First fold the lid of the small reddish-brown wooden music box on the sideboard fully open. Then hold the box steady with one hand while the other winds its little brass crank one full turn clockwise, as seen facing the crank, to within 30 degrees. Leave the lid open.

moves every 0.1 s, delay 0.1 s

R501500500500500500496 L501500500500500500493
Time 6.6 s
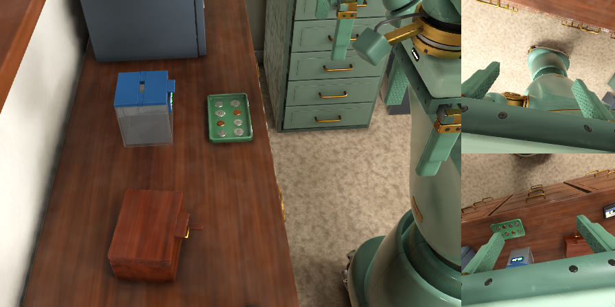C546 R537603412500600501507501400110e551574478 L552598352500600500494500600110e578579294

R498504500499502499500 L497505501500501502500
R492510500498505498493 L491514502500502504482
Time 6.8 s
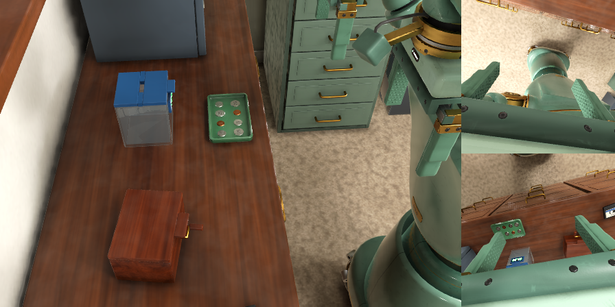C546 R537604411500600501507501400106e551574478 L552598352500600500494500600110e578579294

R486517500497508496500 L482524503499503507500
R481522500495511495493 L476532504499504510469
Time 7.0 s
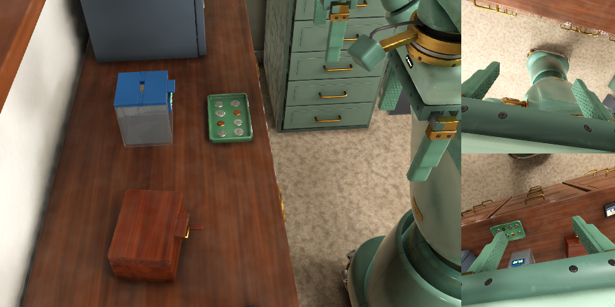C546 R535606411502600499502499400099e549576479 L550602352496600500496500600110e576580293

R478526499494513494500 L473537505499504512500
R477529499494514494492 L472540506500505513469
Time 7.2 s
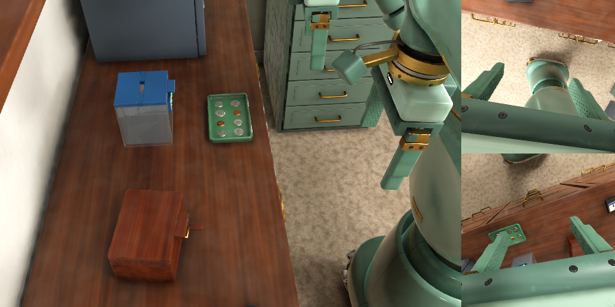C546 R530611411506600495493495400092e545580480 L544610353488599499499501600083e573584292

R476530499494515493500 L471541506500505513500
R475530499494515493492 L471541506499505514487
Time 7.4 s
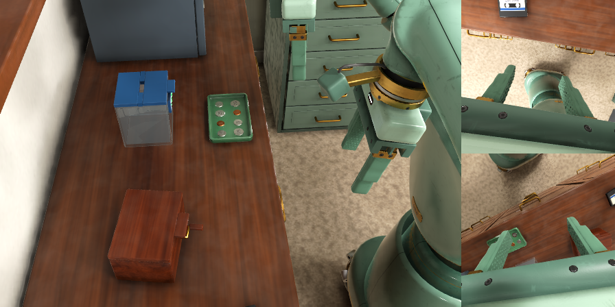C546 R525618411510599490483492402084e541586482 L538618354479598499502501600067e569589290

R475530499494515493500 L470540506499505514500
R475530500494515494493 L470541506499506514487
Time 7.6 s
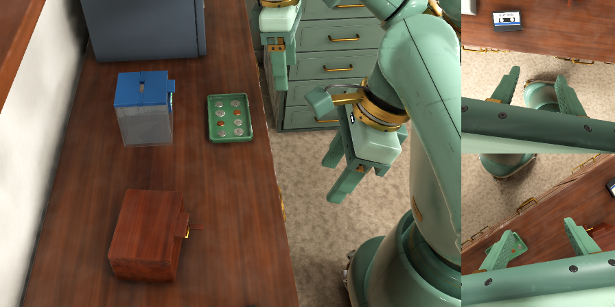C546 R520624411514598484472489405076e537592484 L532627356470595499505502600054e566594289

R475530499494515494500 L470542506499505514500
R475530499493514494492 L471542506499505514487
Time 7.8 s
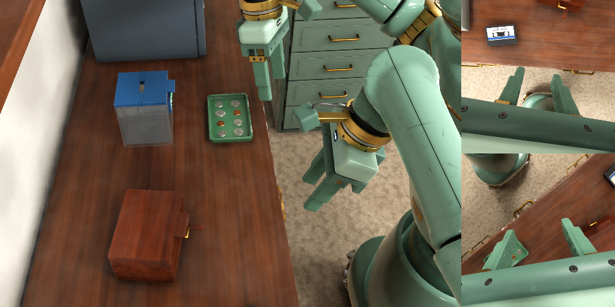C546 R515631411516596478461486409069e534598486 L525636357461592500509504600041e563599288

R474530499493514493500 L471541506499505514500
R474529499494515493492 L471540506499506513488
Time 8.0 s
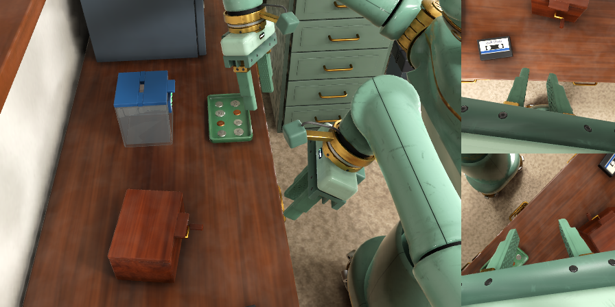C546 R510637410519594472451484414061e532604488 L519644358453588501512505599028e560604288

R475530499494515493500 L470541506499506514500
R475530499494515494494 L470540506499505514492
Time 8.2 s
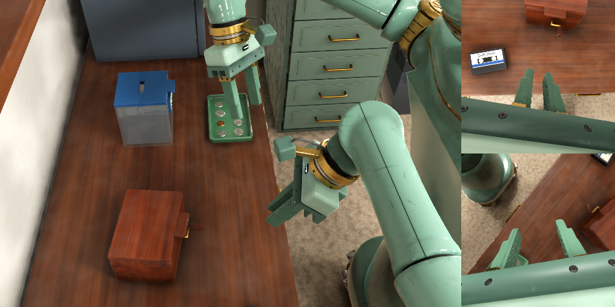C546 R504643410520592466441484421053e530610489 L513653360445583503516507599016e558609288

R476528500494514494500 L472538506499505513500
R477525500494513495497 L475536506499505512494
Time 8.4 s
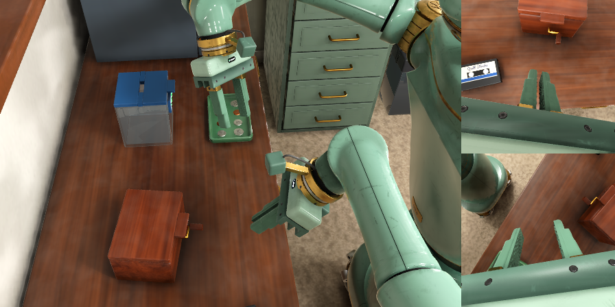C546 R499650410521589460433483428047e529615490 L507661361437578504518509598006e555614288

R481520499495511496500 L479530504500504511500
R486515499497508497500 L484523503500503509500
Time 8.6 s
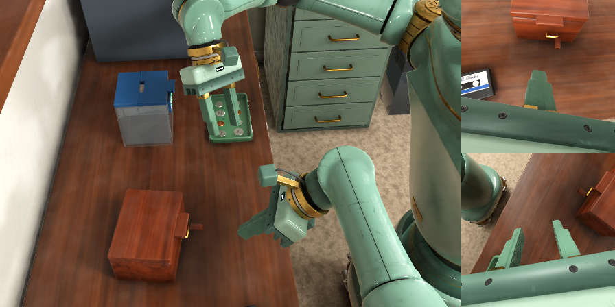C546 R494655410520587454426483435044e528620491 L502669362432573506521511597000e553619289

R492509499498505498500 L490513501
R497504500 L496505500499501502500
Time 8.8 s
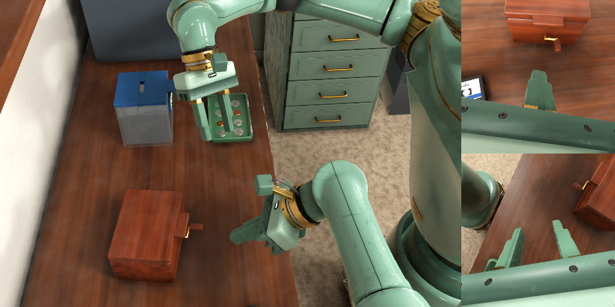C546 R492658410520585452422484439044e528623490 L499673363428569507522512597000e552624289

hold
hold
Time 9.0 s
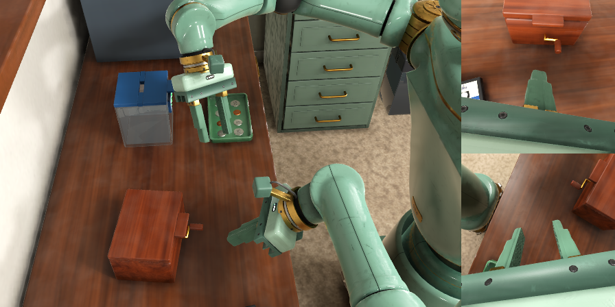C546 R491659410520585451422484440044e528624491 L498674363428569508522513597000e552625289

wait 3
R502498500 L500498500
hold
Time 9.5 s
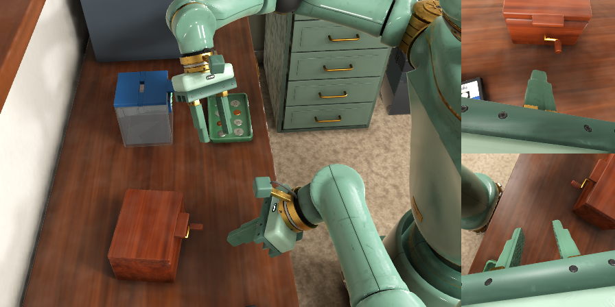C546 R491659410520585451422484440044e528624491 L498674363428569507522513597000e552625289

hold
hold
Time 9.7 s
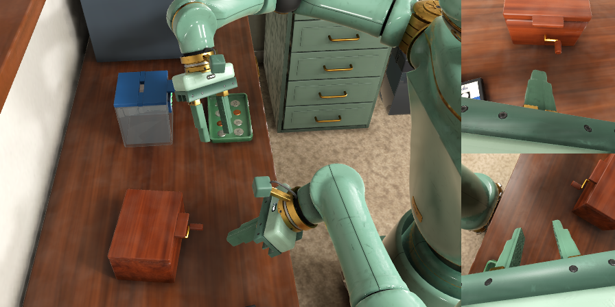C546 R491658410520585451422484440044e528624491 L498673363428568507522513597000e552625289

R499500499499502499500 L490502500
R497500498499503499500 L479505500
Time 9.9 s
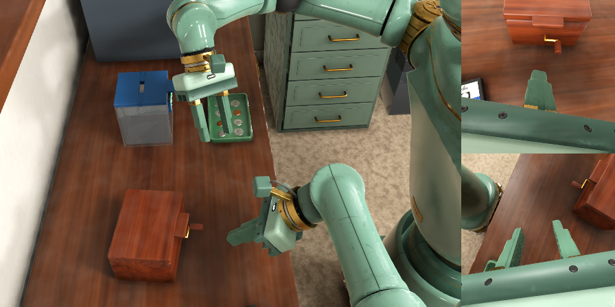C546 R491658410520585451422484440044e528624491 L498673363428568507522513597000e552625289

R496500498498505498500 L470506500
R496500497498505497497 L468504501
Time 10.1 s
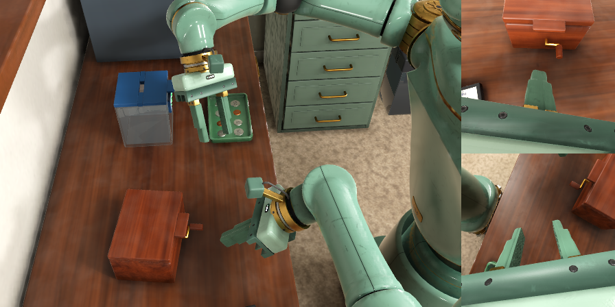C546 R491658409519584450420484442044e528625491 L493674363428569507522513597000e551626290

R495500497497507497500 L470501501
R494500495497508497500 L475499502
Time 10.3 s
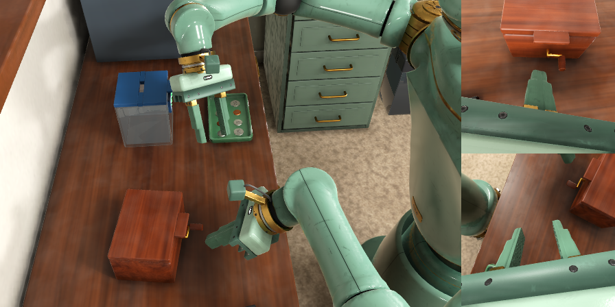C546 R490659409519583448418485445042e528626491 L487676363428569507522513597000e549627292

R493501495496508496500 L483493501
R493501495496508496500 L490487501
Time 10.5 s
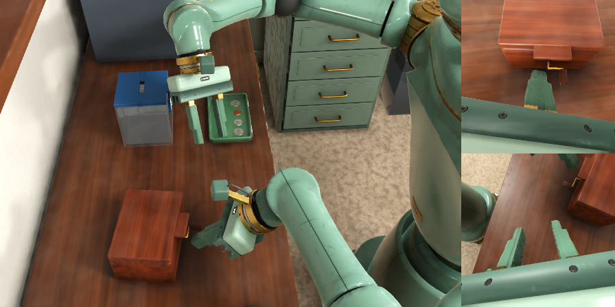C546 R488659408518582445414485451041e528627491 L481676363428569507522513597000e548627293

R492501495496509496500 L495481500500500501500
R492501495496509496496 L497476501
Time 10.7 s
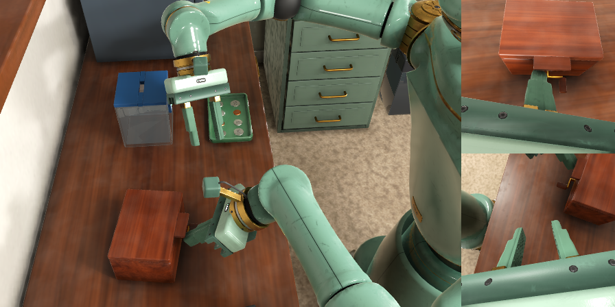C546 R487659407517579442411487456041e527628490 L479673364428569507522513597000e547626294

R492501495496509496500 L495472501500501502500
R492500495496509496497 L492470501
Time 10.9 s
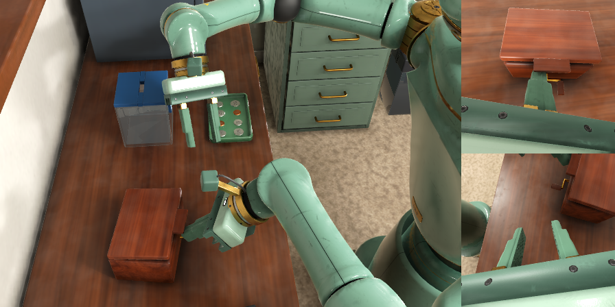C546 R485660406516577439408488462039e527630490 L478669364427568507522513597000e547624294

R492501496497509496500 L488470500
R492501495496509496500 L485469501501500501500
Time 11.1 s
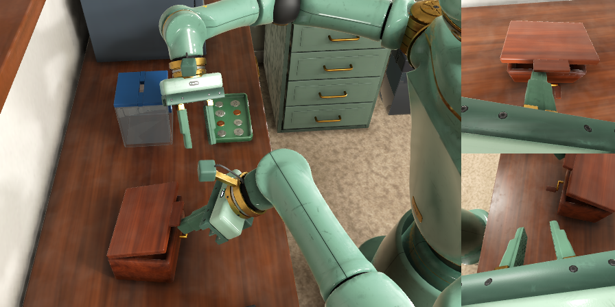C546 R483660405514575436406490468036e527631490 L477663364427568508523513596000e548621294

R492501495496509496500 L482472501
R492501495496509496497 L480473502500501502500
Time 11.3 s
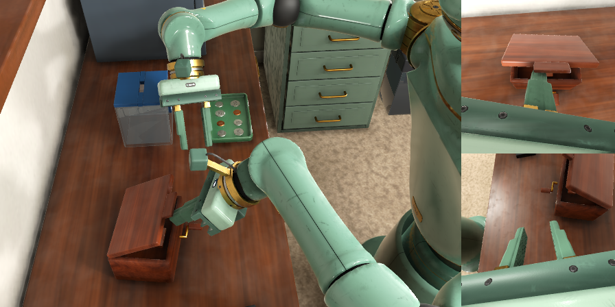C546 R481660404512573433404493475036e527633490 L474657364427567508523513597000e547619296

R493501496497508496500 L477476502
R494500496497508497500 L476478502
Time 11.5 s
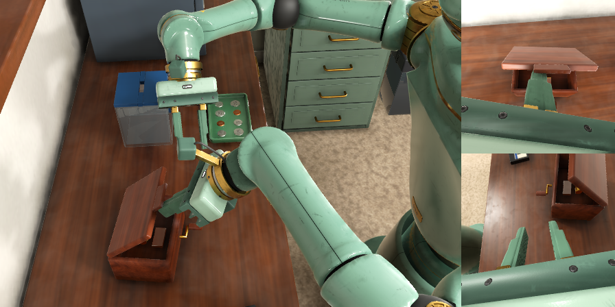C546 R480660403510571430402495481033e527634490 L469652364426567509523513596000e547617297

R494500497497507497500 L474482502500501501500
R495500498497505498500 L474485502500501502500
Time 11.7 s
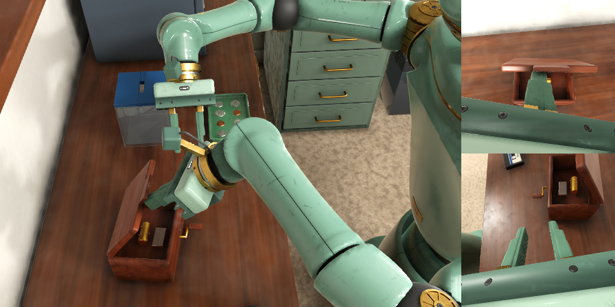C546 R478661402508569428401497487033e527635489 L464647365426566509523513596000e545615300

R497500498498504498500 L475489501
R498500498499503499500 L477492501
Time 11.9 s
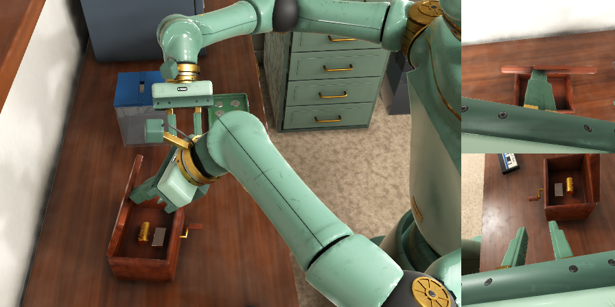C546 R477661401506568427400499491033e527636489 L458644365425566510524513596000e543614303

L481496501
R500499499500501500500 L484498501
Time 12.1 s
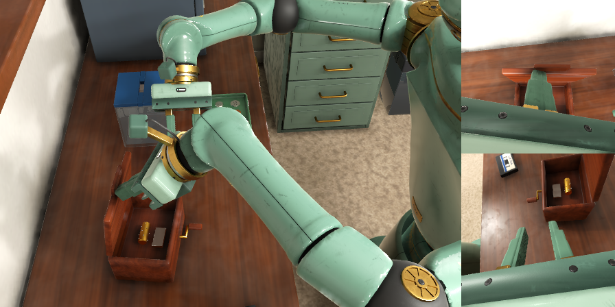C546 R476661401505567426400500493033e527637489 L453643366425566510524513596000e542614306

R501499500 L487498501500501501500
L489498501
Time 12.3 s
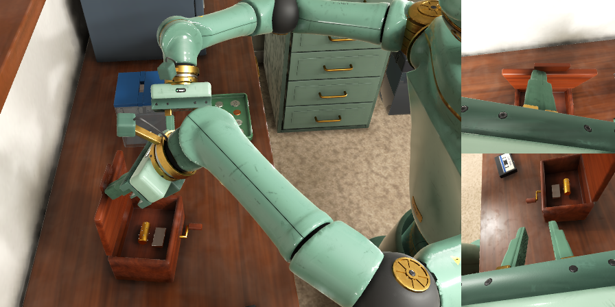C546 R476661401504567426400500494033e527637489 L450642366425566510524513596000e540615308

L491499501500500501500
L493500501
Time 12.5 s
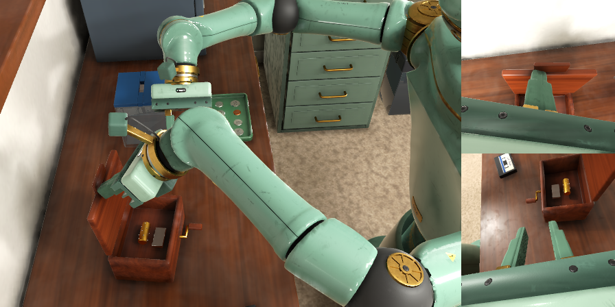C546 R476661401504567426400500494033e527637490 L447642366425565510525513596000e540615310

L496500501500500501500
hold
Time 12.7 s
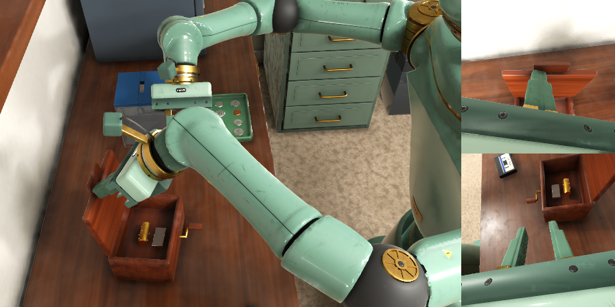C546 R476661401504567426400500494033e527637490 L445642366424565510525514596000e539615311

hold
R500504492500502500500 L512502499501499500510
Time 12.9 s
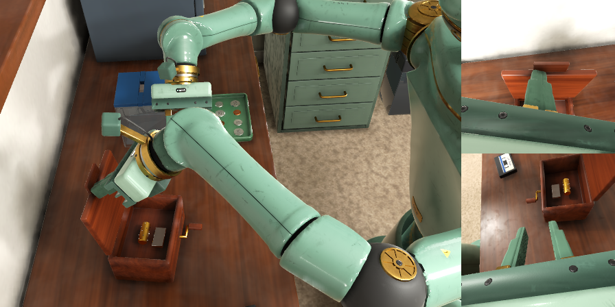C546 R476661401504567426400500494033e527637490 L445642366424564510525514596000e539616311

R499508482500504500500 L524505498502498499509
R498513472500505500500 L536507496502497498500
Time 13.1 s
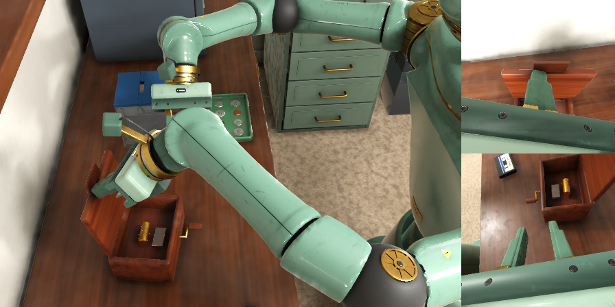C546 R476661400504567426400500495033e527637489 L446643366424564510524513596009e539616310

R497515468500507500500 L544509496502496497507
R497518466500507500500 L550511497503495496500
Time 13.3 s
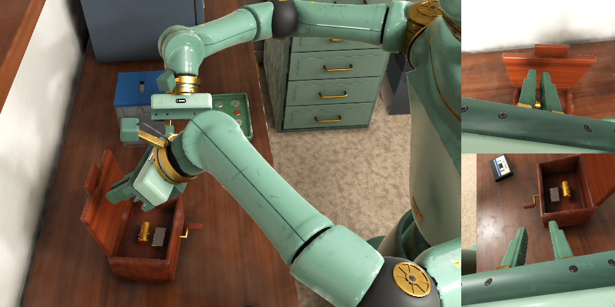C546 R475664394501567426400500498033e526639486 L453644365425565510522511597008e542615306

R497518466500507500500 L553514497503495496508
R497518470500505501500 L552518499503496496500
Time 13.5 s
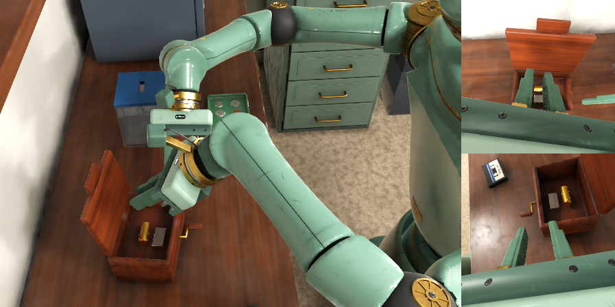C546 R475668387498567426400501503033e525640481 L463647365426567508519509598015e545615301

R498517475499503501500 L550523502503496495505
R499515481 L541531507503497495500
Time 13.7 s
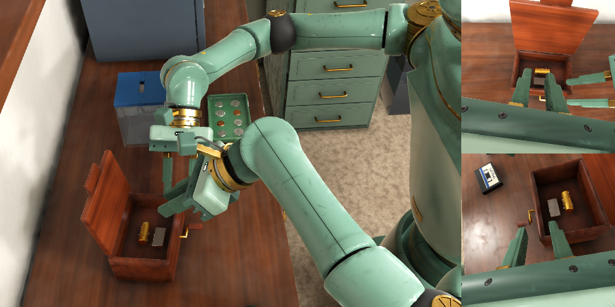C546 R474672381495567426400500507033e524642476 L474650364427568508517507598021e548614296

R499512486500501500467 L532539512503498496504
R499507493 L521542515502500497500
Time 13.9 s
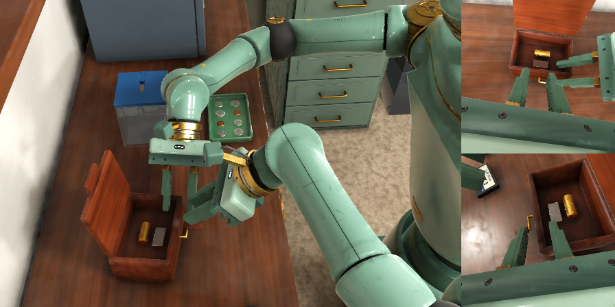C546 R474675376494567426400500508033e524644473 L483656365429570507514504599026e549616294

L514541516502500497500
R501501500 L508533514
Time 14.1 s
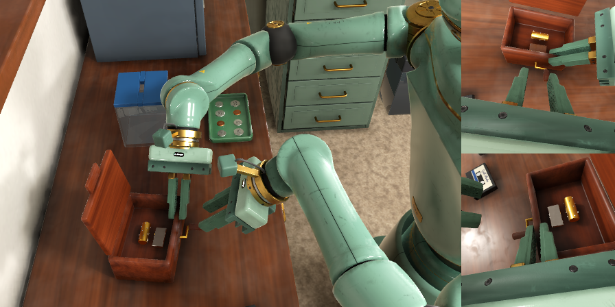C546 R474677375494567426400500508008e524645471 L487665368431571508514502599030e547620295

L505524510501501498500
L503513506
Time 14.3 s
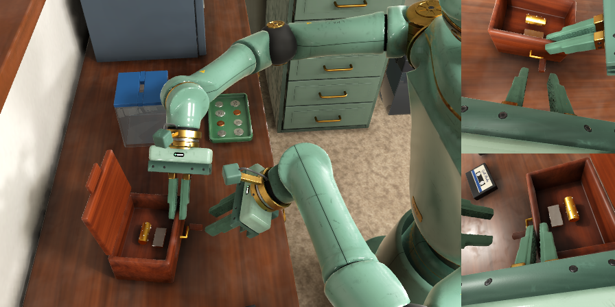C546 R474677375494567426400500508008e524645471 L489673371432572509514501599030e545623297

L502504502500500500503
L501500500500500500500
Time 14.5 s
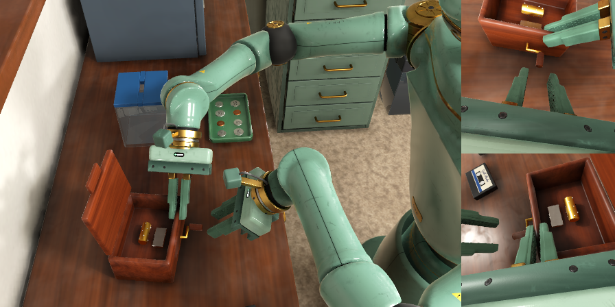C546 R474677375494567426400500508008e524645471 L490676373433573510515500599030e544625298

hold
hold
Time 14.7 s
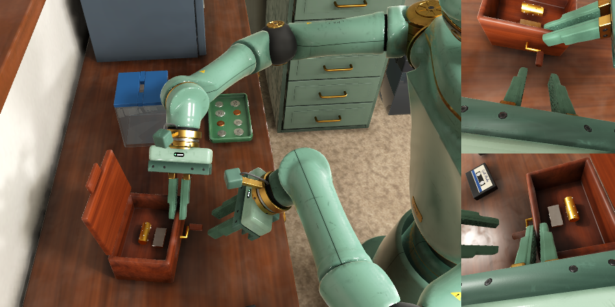C546 R474677375494567426400500508008e524645471 L490676373432573510515500599033e544625298

hold
L491503500500497500497
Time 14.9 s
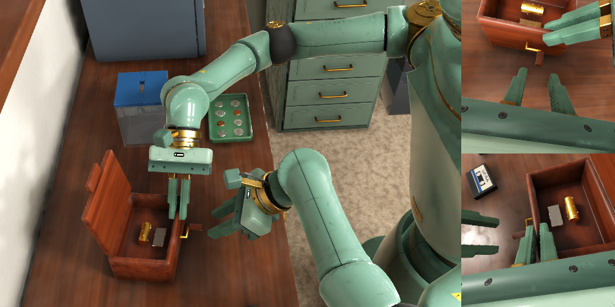C546 R474677375494567426400500508008e524645471 L490676373433573510515500599033e544625298

L482507500500495500495
L480508501500496500500
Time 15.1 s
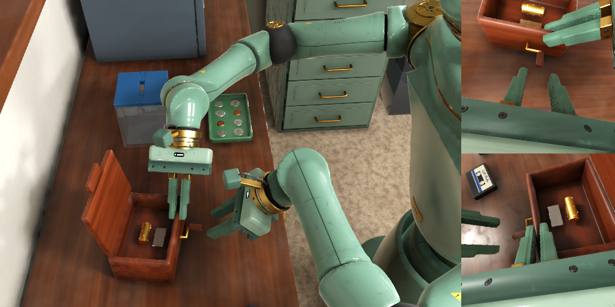C546 R474677375494567426400500508008e524645471 L488677373433573509513500599030e544625299

L484506501
L491503501
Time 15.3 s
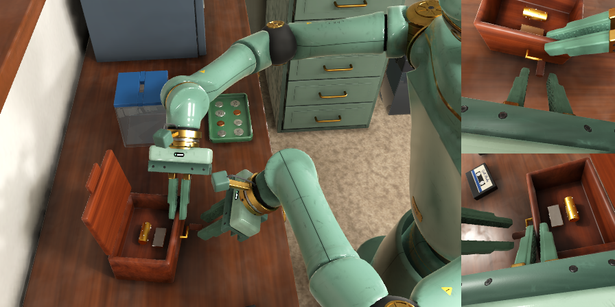C546 R474677375494567426400500508008e524645471 L484679373433574506510500600028e542627301

hold
L500499500
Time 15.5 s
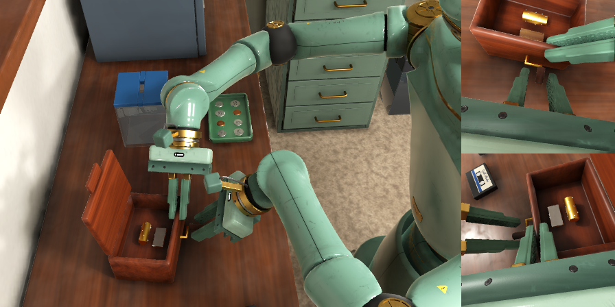C546 R474677375494567426400500508008e524645471 L482680373432574506510500600028e542627302

L500499500500500501482
hold
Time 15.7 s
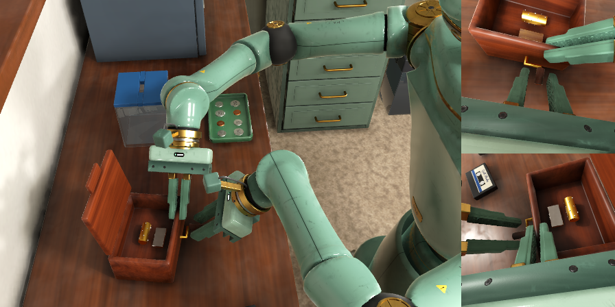C546 R474677375494567426400500508008e524645471 L481680373432573506510500600028e542627302

L501500500
L501500499500499500497
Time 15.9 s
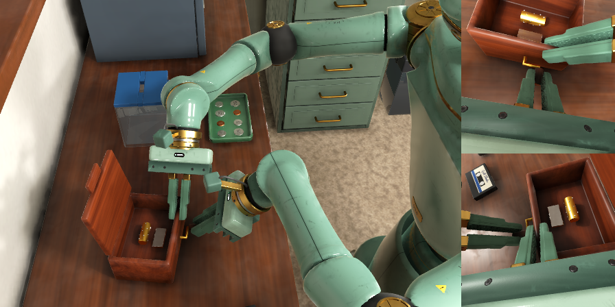C546 R474677374494567426400500508008e524645471 L481680373432573507510500600012e542628302

hold
L501503498
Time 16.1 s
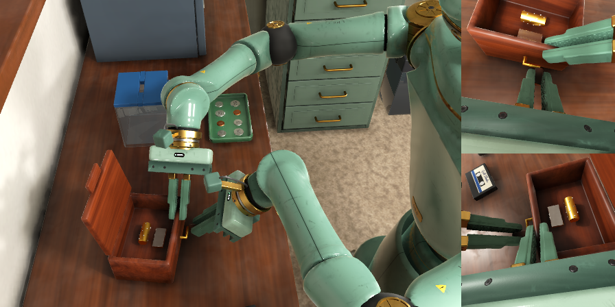C546 R474677374494567426400500508008e524645471 L481680373432573506509500600011e541628302

L501506498
L500510496
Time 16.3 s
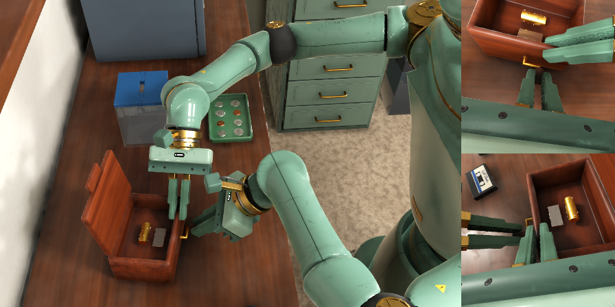C546 R474677374494567426400500508008e524645471 L481680373432573506509500600011e541628303

L500512495
L500513492
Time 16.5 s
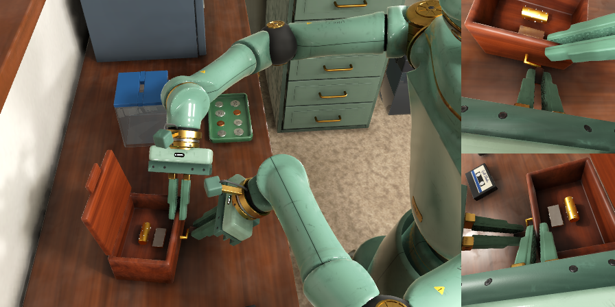C546 R474677374494567426400500508008e524645471 L481682373432573506510500600011e541629302

L500513489
L500508487
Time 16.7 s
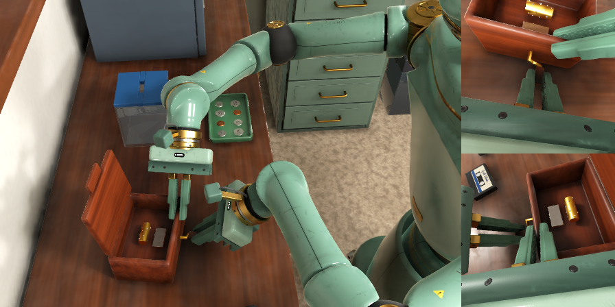C546 R474677374494567426400500509008e524645471 L481685371432573506509500600011e542630302

L500504485
L499501484
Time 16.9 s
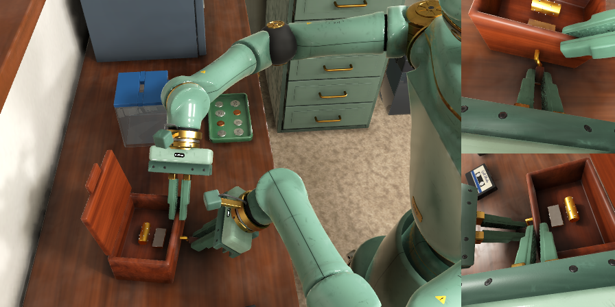C546 R474677374493567426400500509008e524645471 L481686369432573506510500600012e543632300

L499498485500500500507
L499495486
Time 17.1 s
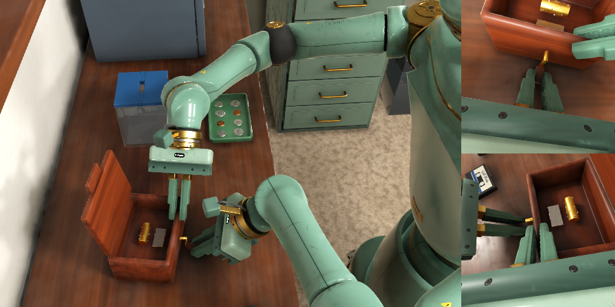C546 R474677374493567426400500509008e524645471 L481687366432573507510500600011e544632298

L500492488
L500490491
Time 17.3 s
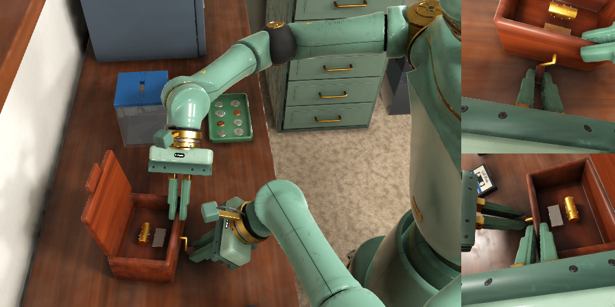C546 R474677374493567426400500509008e524645471 L480686363432573507510500600012e546631295

R501501501 L500487494
L500484496
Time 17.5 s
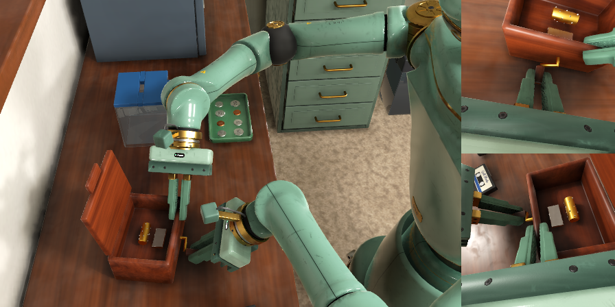C546 R474677374493567426400500509008e524645471 L480684362432573507510500600012e547631294

L500483500
L500482503
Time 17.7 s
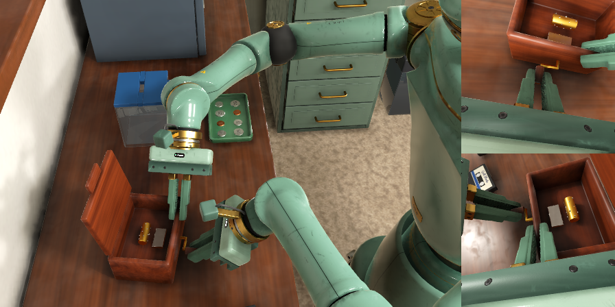C546 R474677374493567426400500509008e524645471 L480681361432573507510500600012e548629293

L500483506
L500485509
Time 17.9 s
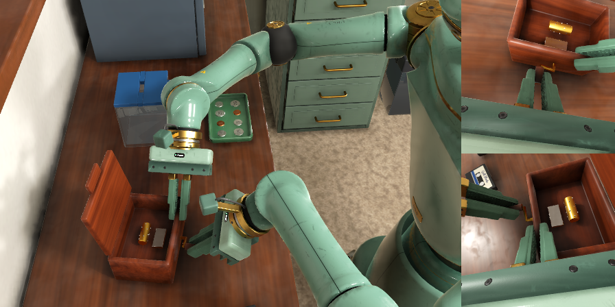C546 R474677374493567426400500509008e524645471 L481678362432573506510500600012e548627294

L501487512
L501492513e494499508
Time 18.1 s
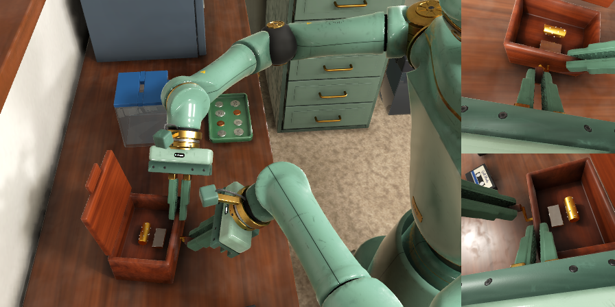C546 R474677374493567426400500509008e524645471 L481675364432573506509500600011e547625295

L501496515
L501501515
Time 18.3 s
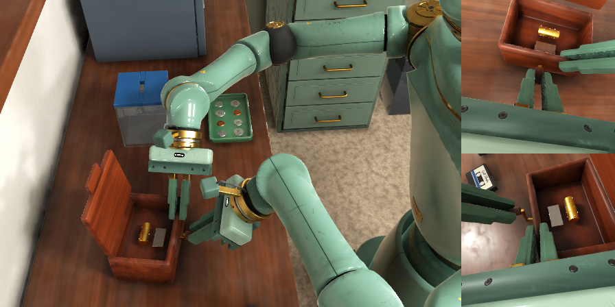C546 R474677374494567426400500508008e524645471 L481673366432573506509501600012e546624296

L501504514
L501507513
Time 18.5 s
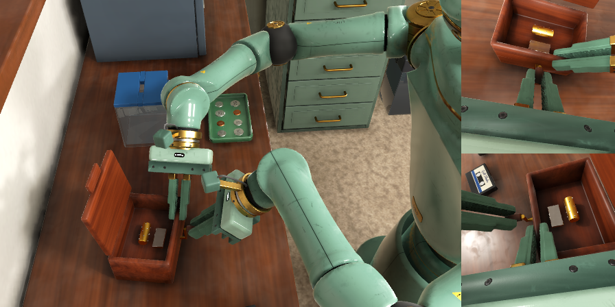C546 R474677374494567426400500508008e524645471 L481674369432573506509501600012e544625299

L502510511
L501512507
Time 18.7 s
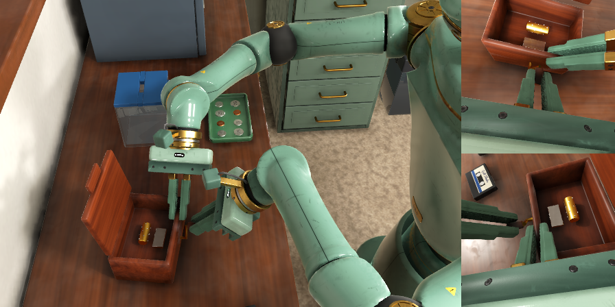C546 R474677374494567426400500508008e524645471 L481675372432573506509501600012e543625301

L501513504
L501512502
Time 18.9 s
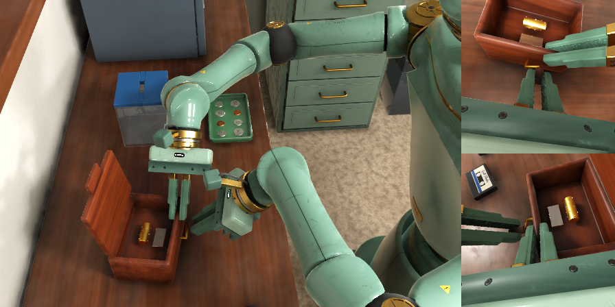C546 R474677374494567426400500508008e524645471 L481678373432573506509500600011e542626302

L501509500
L501506499
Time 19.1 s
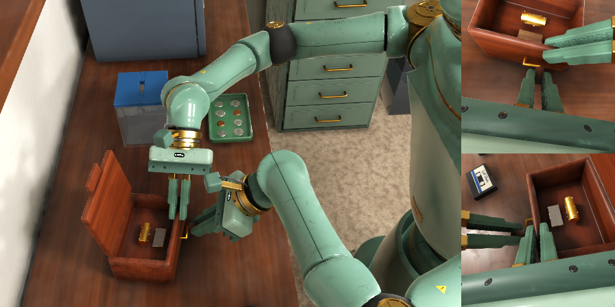C546 R474677374494567426400500508008e524645471 L481680373432573506509500600012e542628302

hold
hold
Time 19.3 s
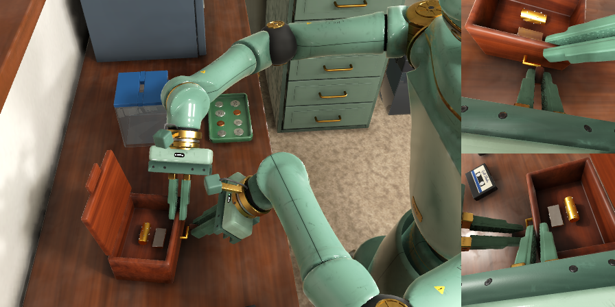C546 R474677374494567426400500508008e524645471 L481681373432573506510500600011e541629302

hold
R501501501500500500514 L501500499500500499515
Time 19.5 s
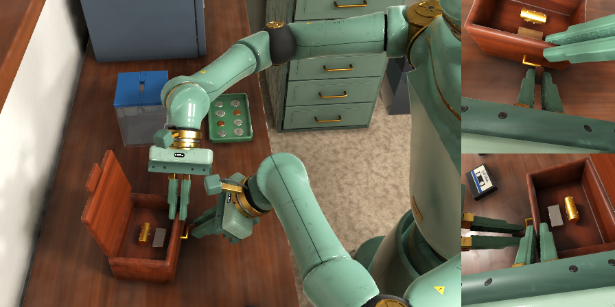C546 R474677374494567426400500508008e524645471 L481681373432573507510500600011e541629302

hold
hold
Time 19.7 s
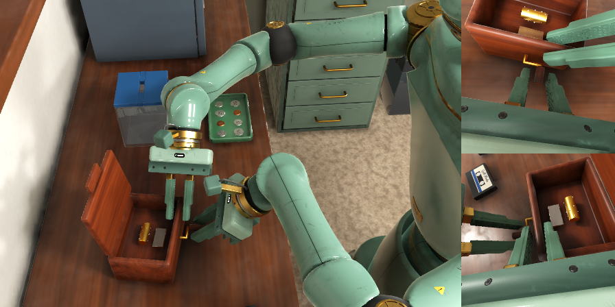C546 R474677374494567426400500508022e524645471 L481681373432573507510500600026e541629302

hold
R501495504 L504495499
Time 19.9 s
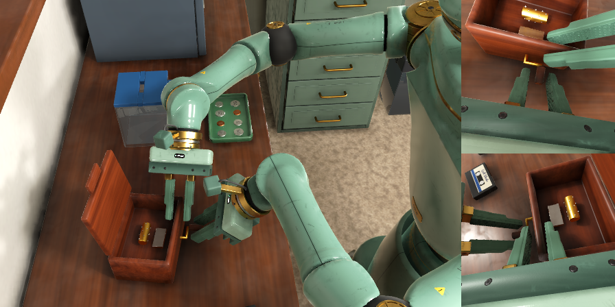C546 R474677374494567426400500508022e524645471 L481681373432573506510500600026e542629302

R501489512 L510489499
R502481522500500500509 L519482499500501501507
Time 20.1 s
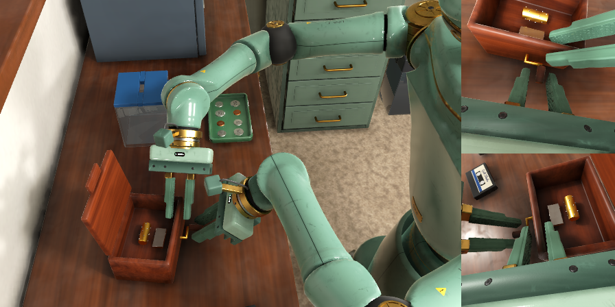C546 R474676375494567426400500509022e524645472 L482680373432573507510500600026e542628302

R503476530 L527477498500504500500
R504475535500499500509 L532478497500507500512
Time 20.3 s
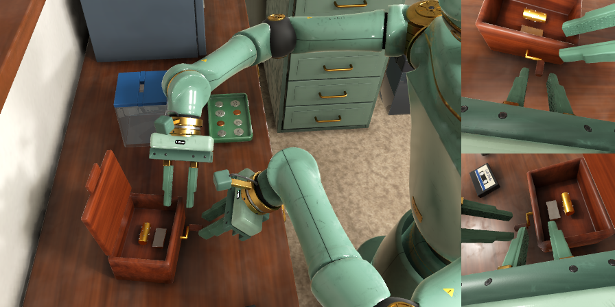C546 R474672381493567426400500509031e524643476 L487676373432573507511500599033e543626300

R504477536 L534481496500510500500
R503481533500500500504 L531485497500511500504
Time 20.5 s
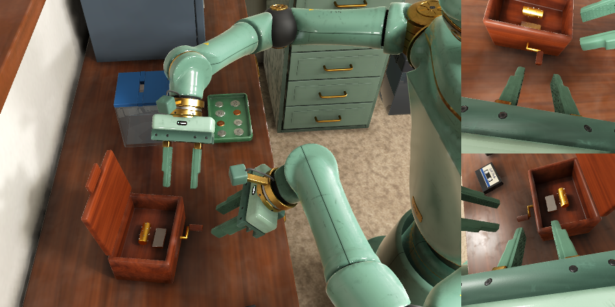C546 R475667388494567426400500508040e525641482 L494672372432573511517500599041e546623297

R503486525 L525489497500509499500
R502491515 L516493498500506499500
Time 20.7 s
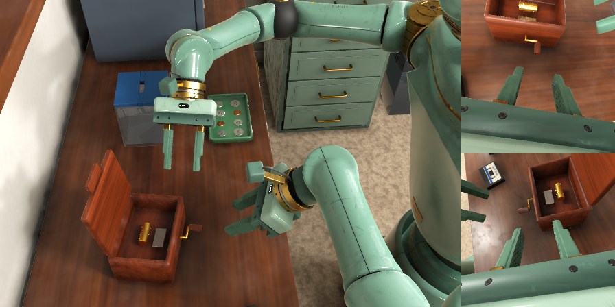C546 R475663395493567426400500509044e527639488 L500669371433573517524500597045e549621292

R501495507
L502499500
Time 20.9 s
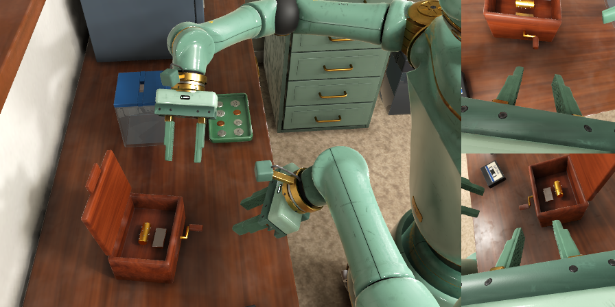C546 R476662397493567426400500509044e528638491 L502668371435573519528500596045e552621290

hold
hold
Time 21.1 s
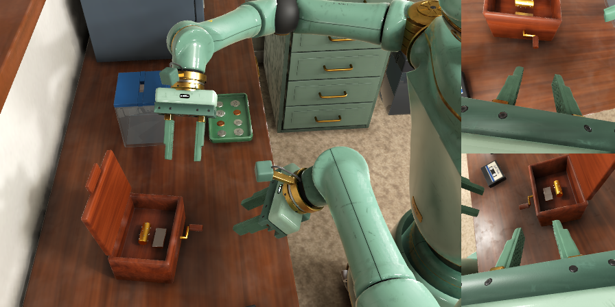C546 R475662398494567426400500509044e528638491 L502668371435573519528500596045e552621290

hold
hold
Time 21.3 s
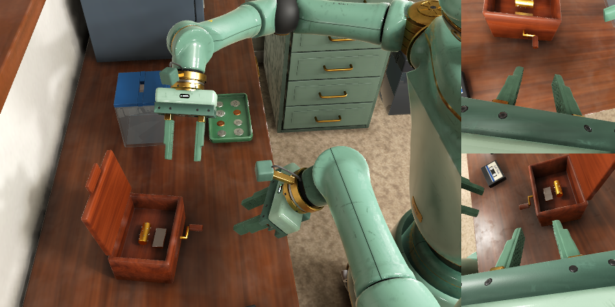C546 R475662397494567426400500508044e528638491 L503668371435573519528500596045e552621290

hold
hold
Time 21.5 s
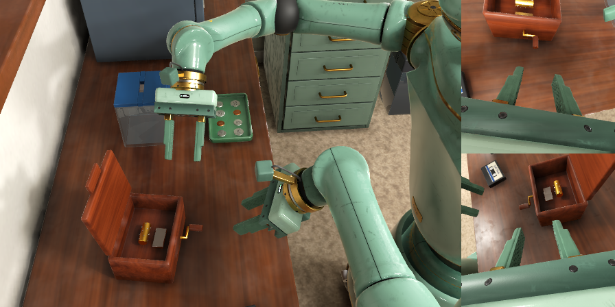C546 R475662397494567426400500508044e528638491 L502668371435573519528500596045e552621290

hold
hold
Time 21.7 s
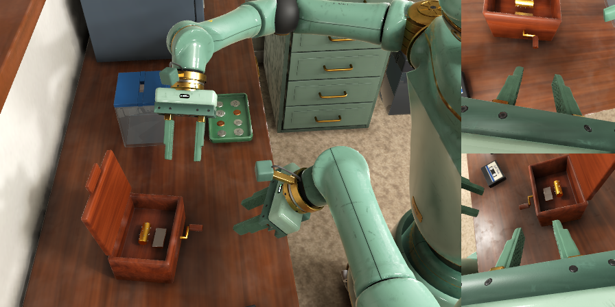C546 R475662397494567426400500508044e528638491 L502668371435573519528500596045e552621290

done
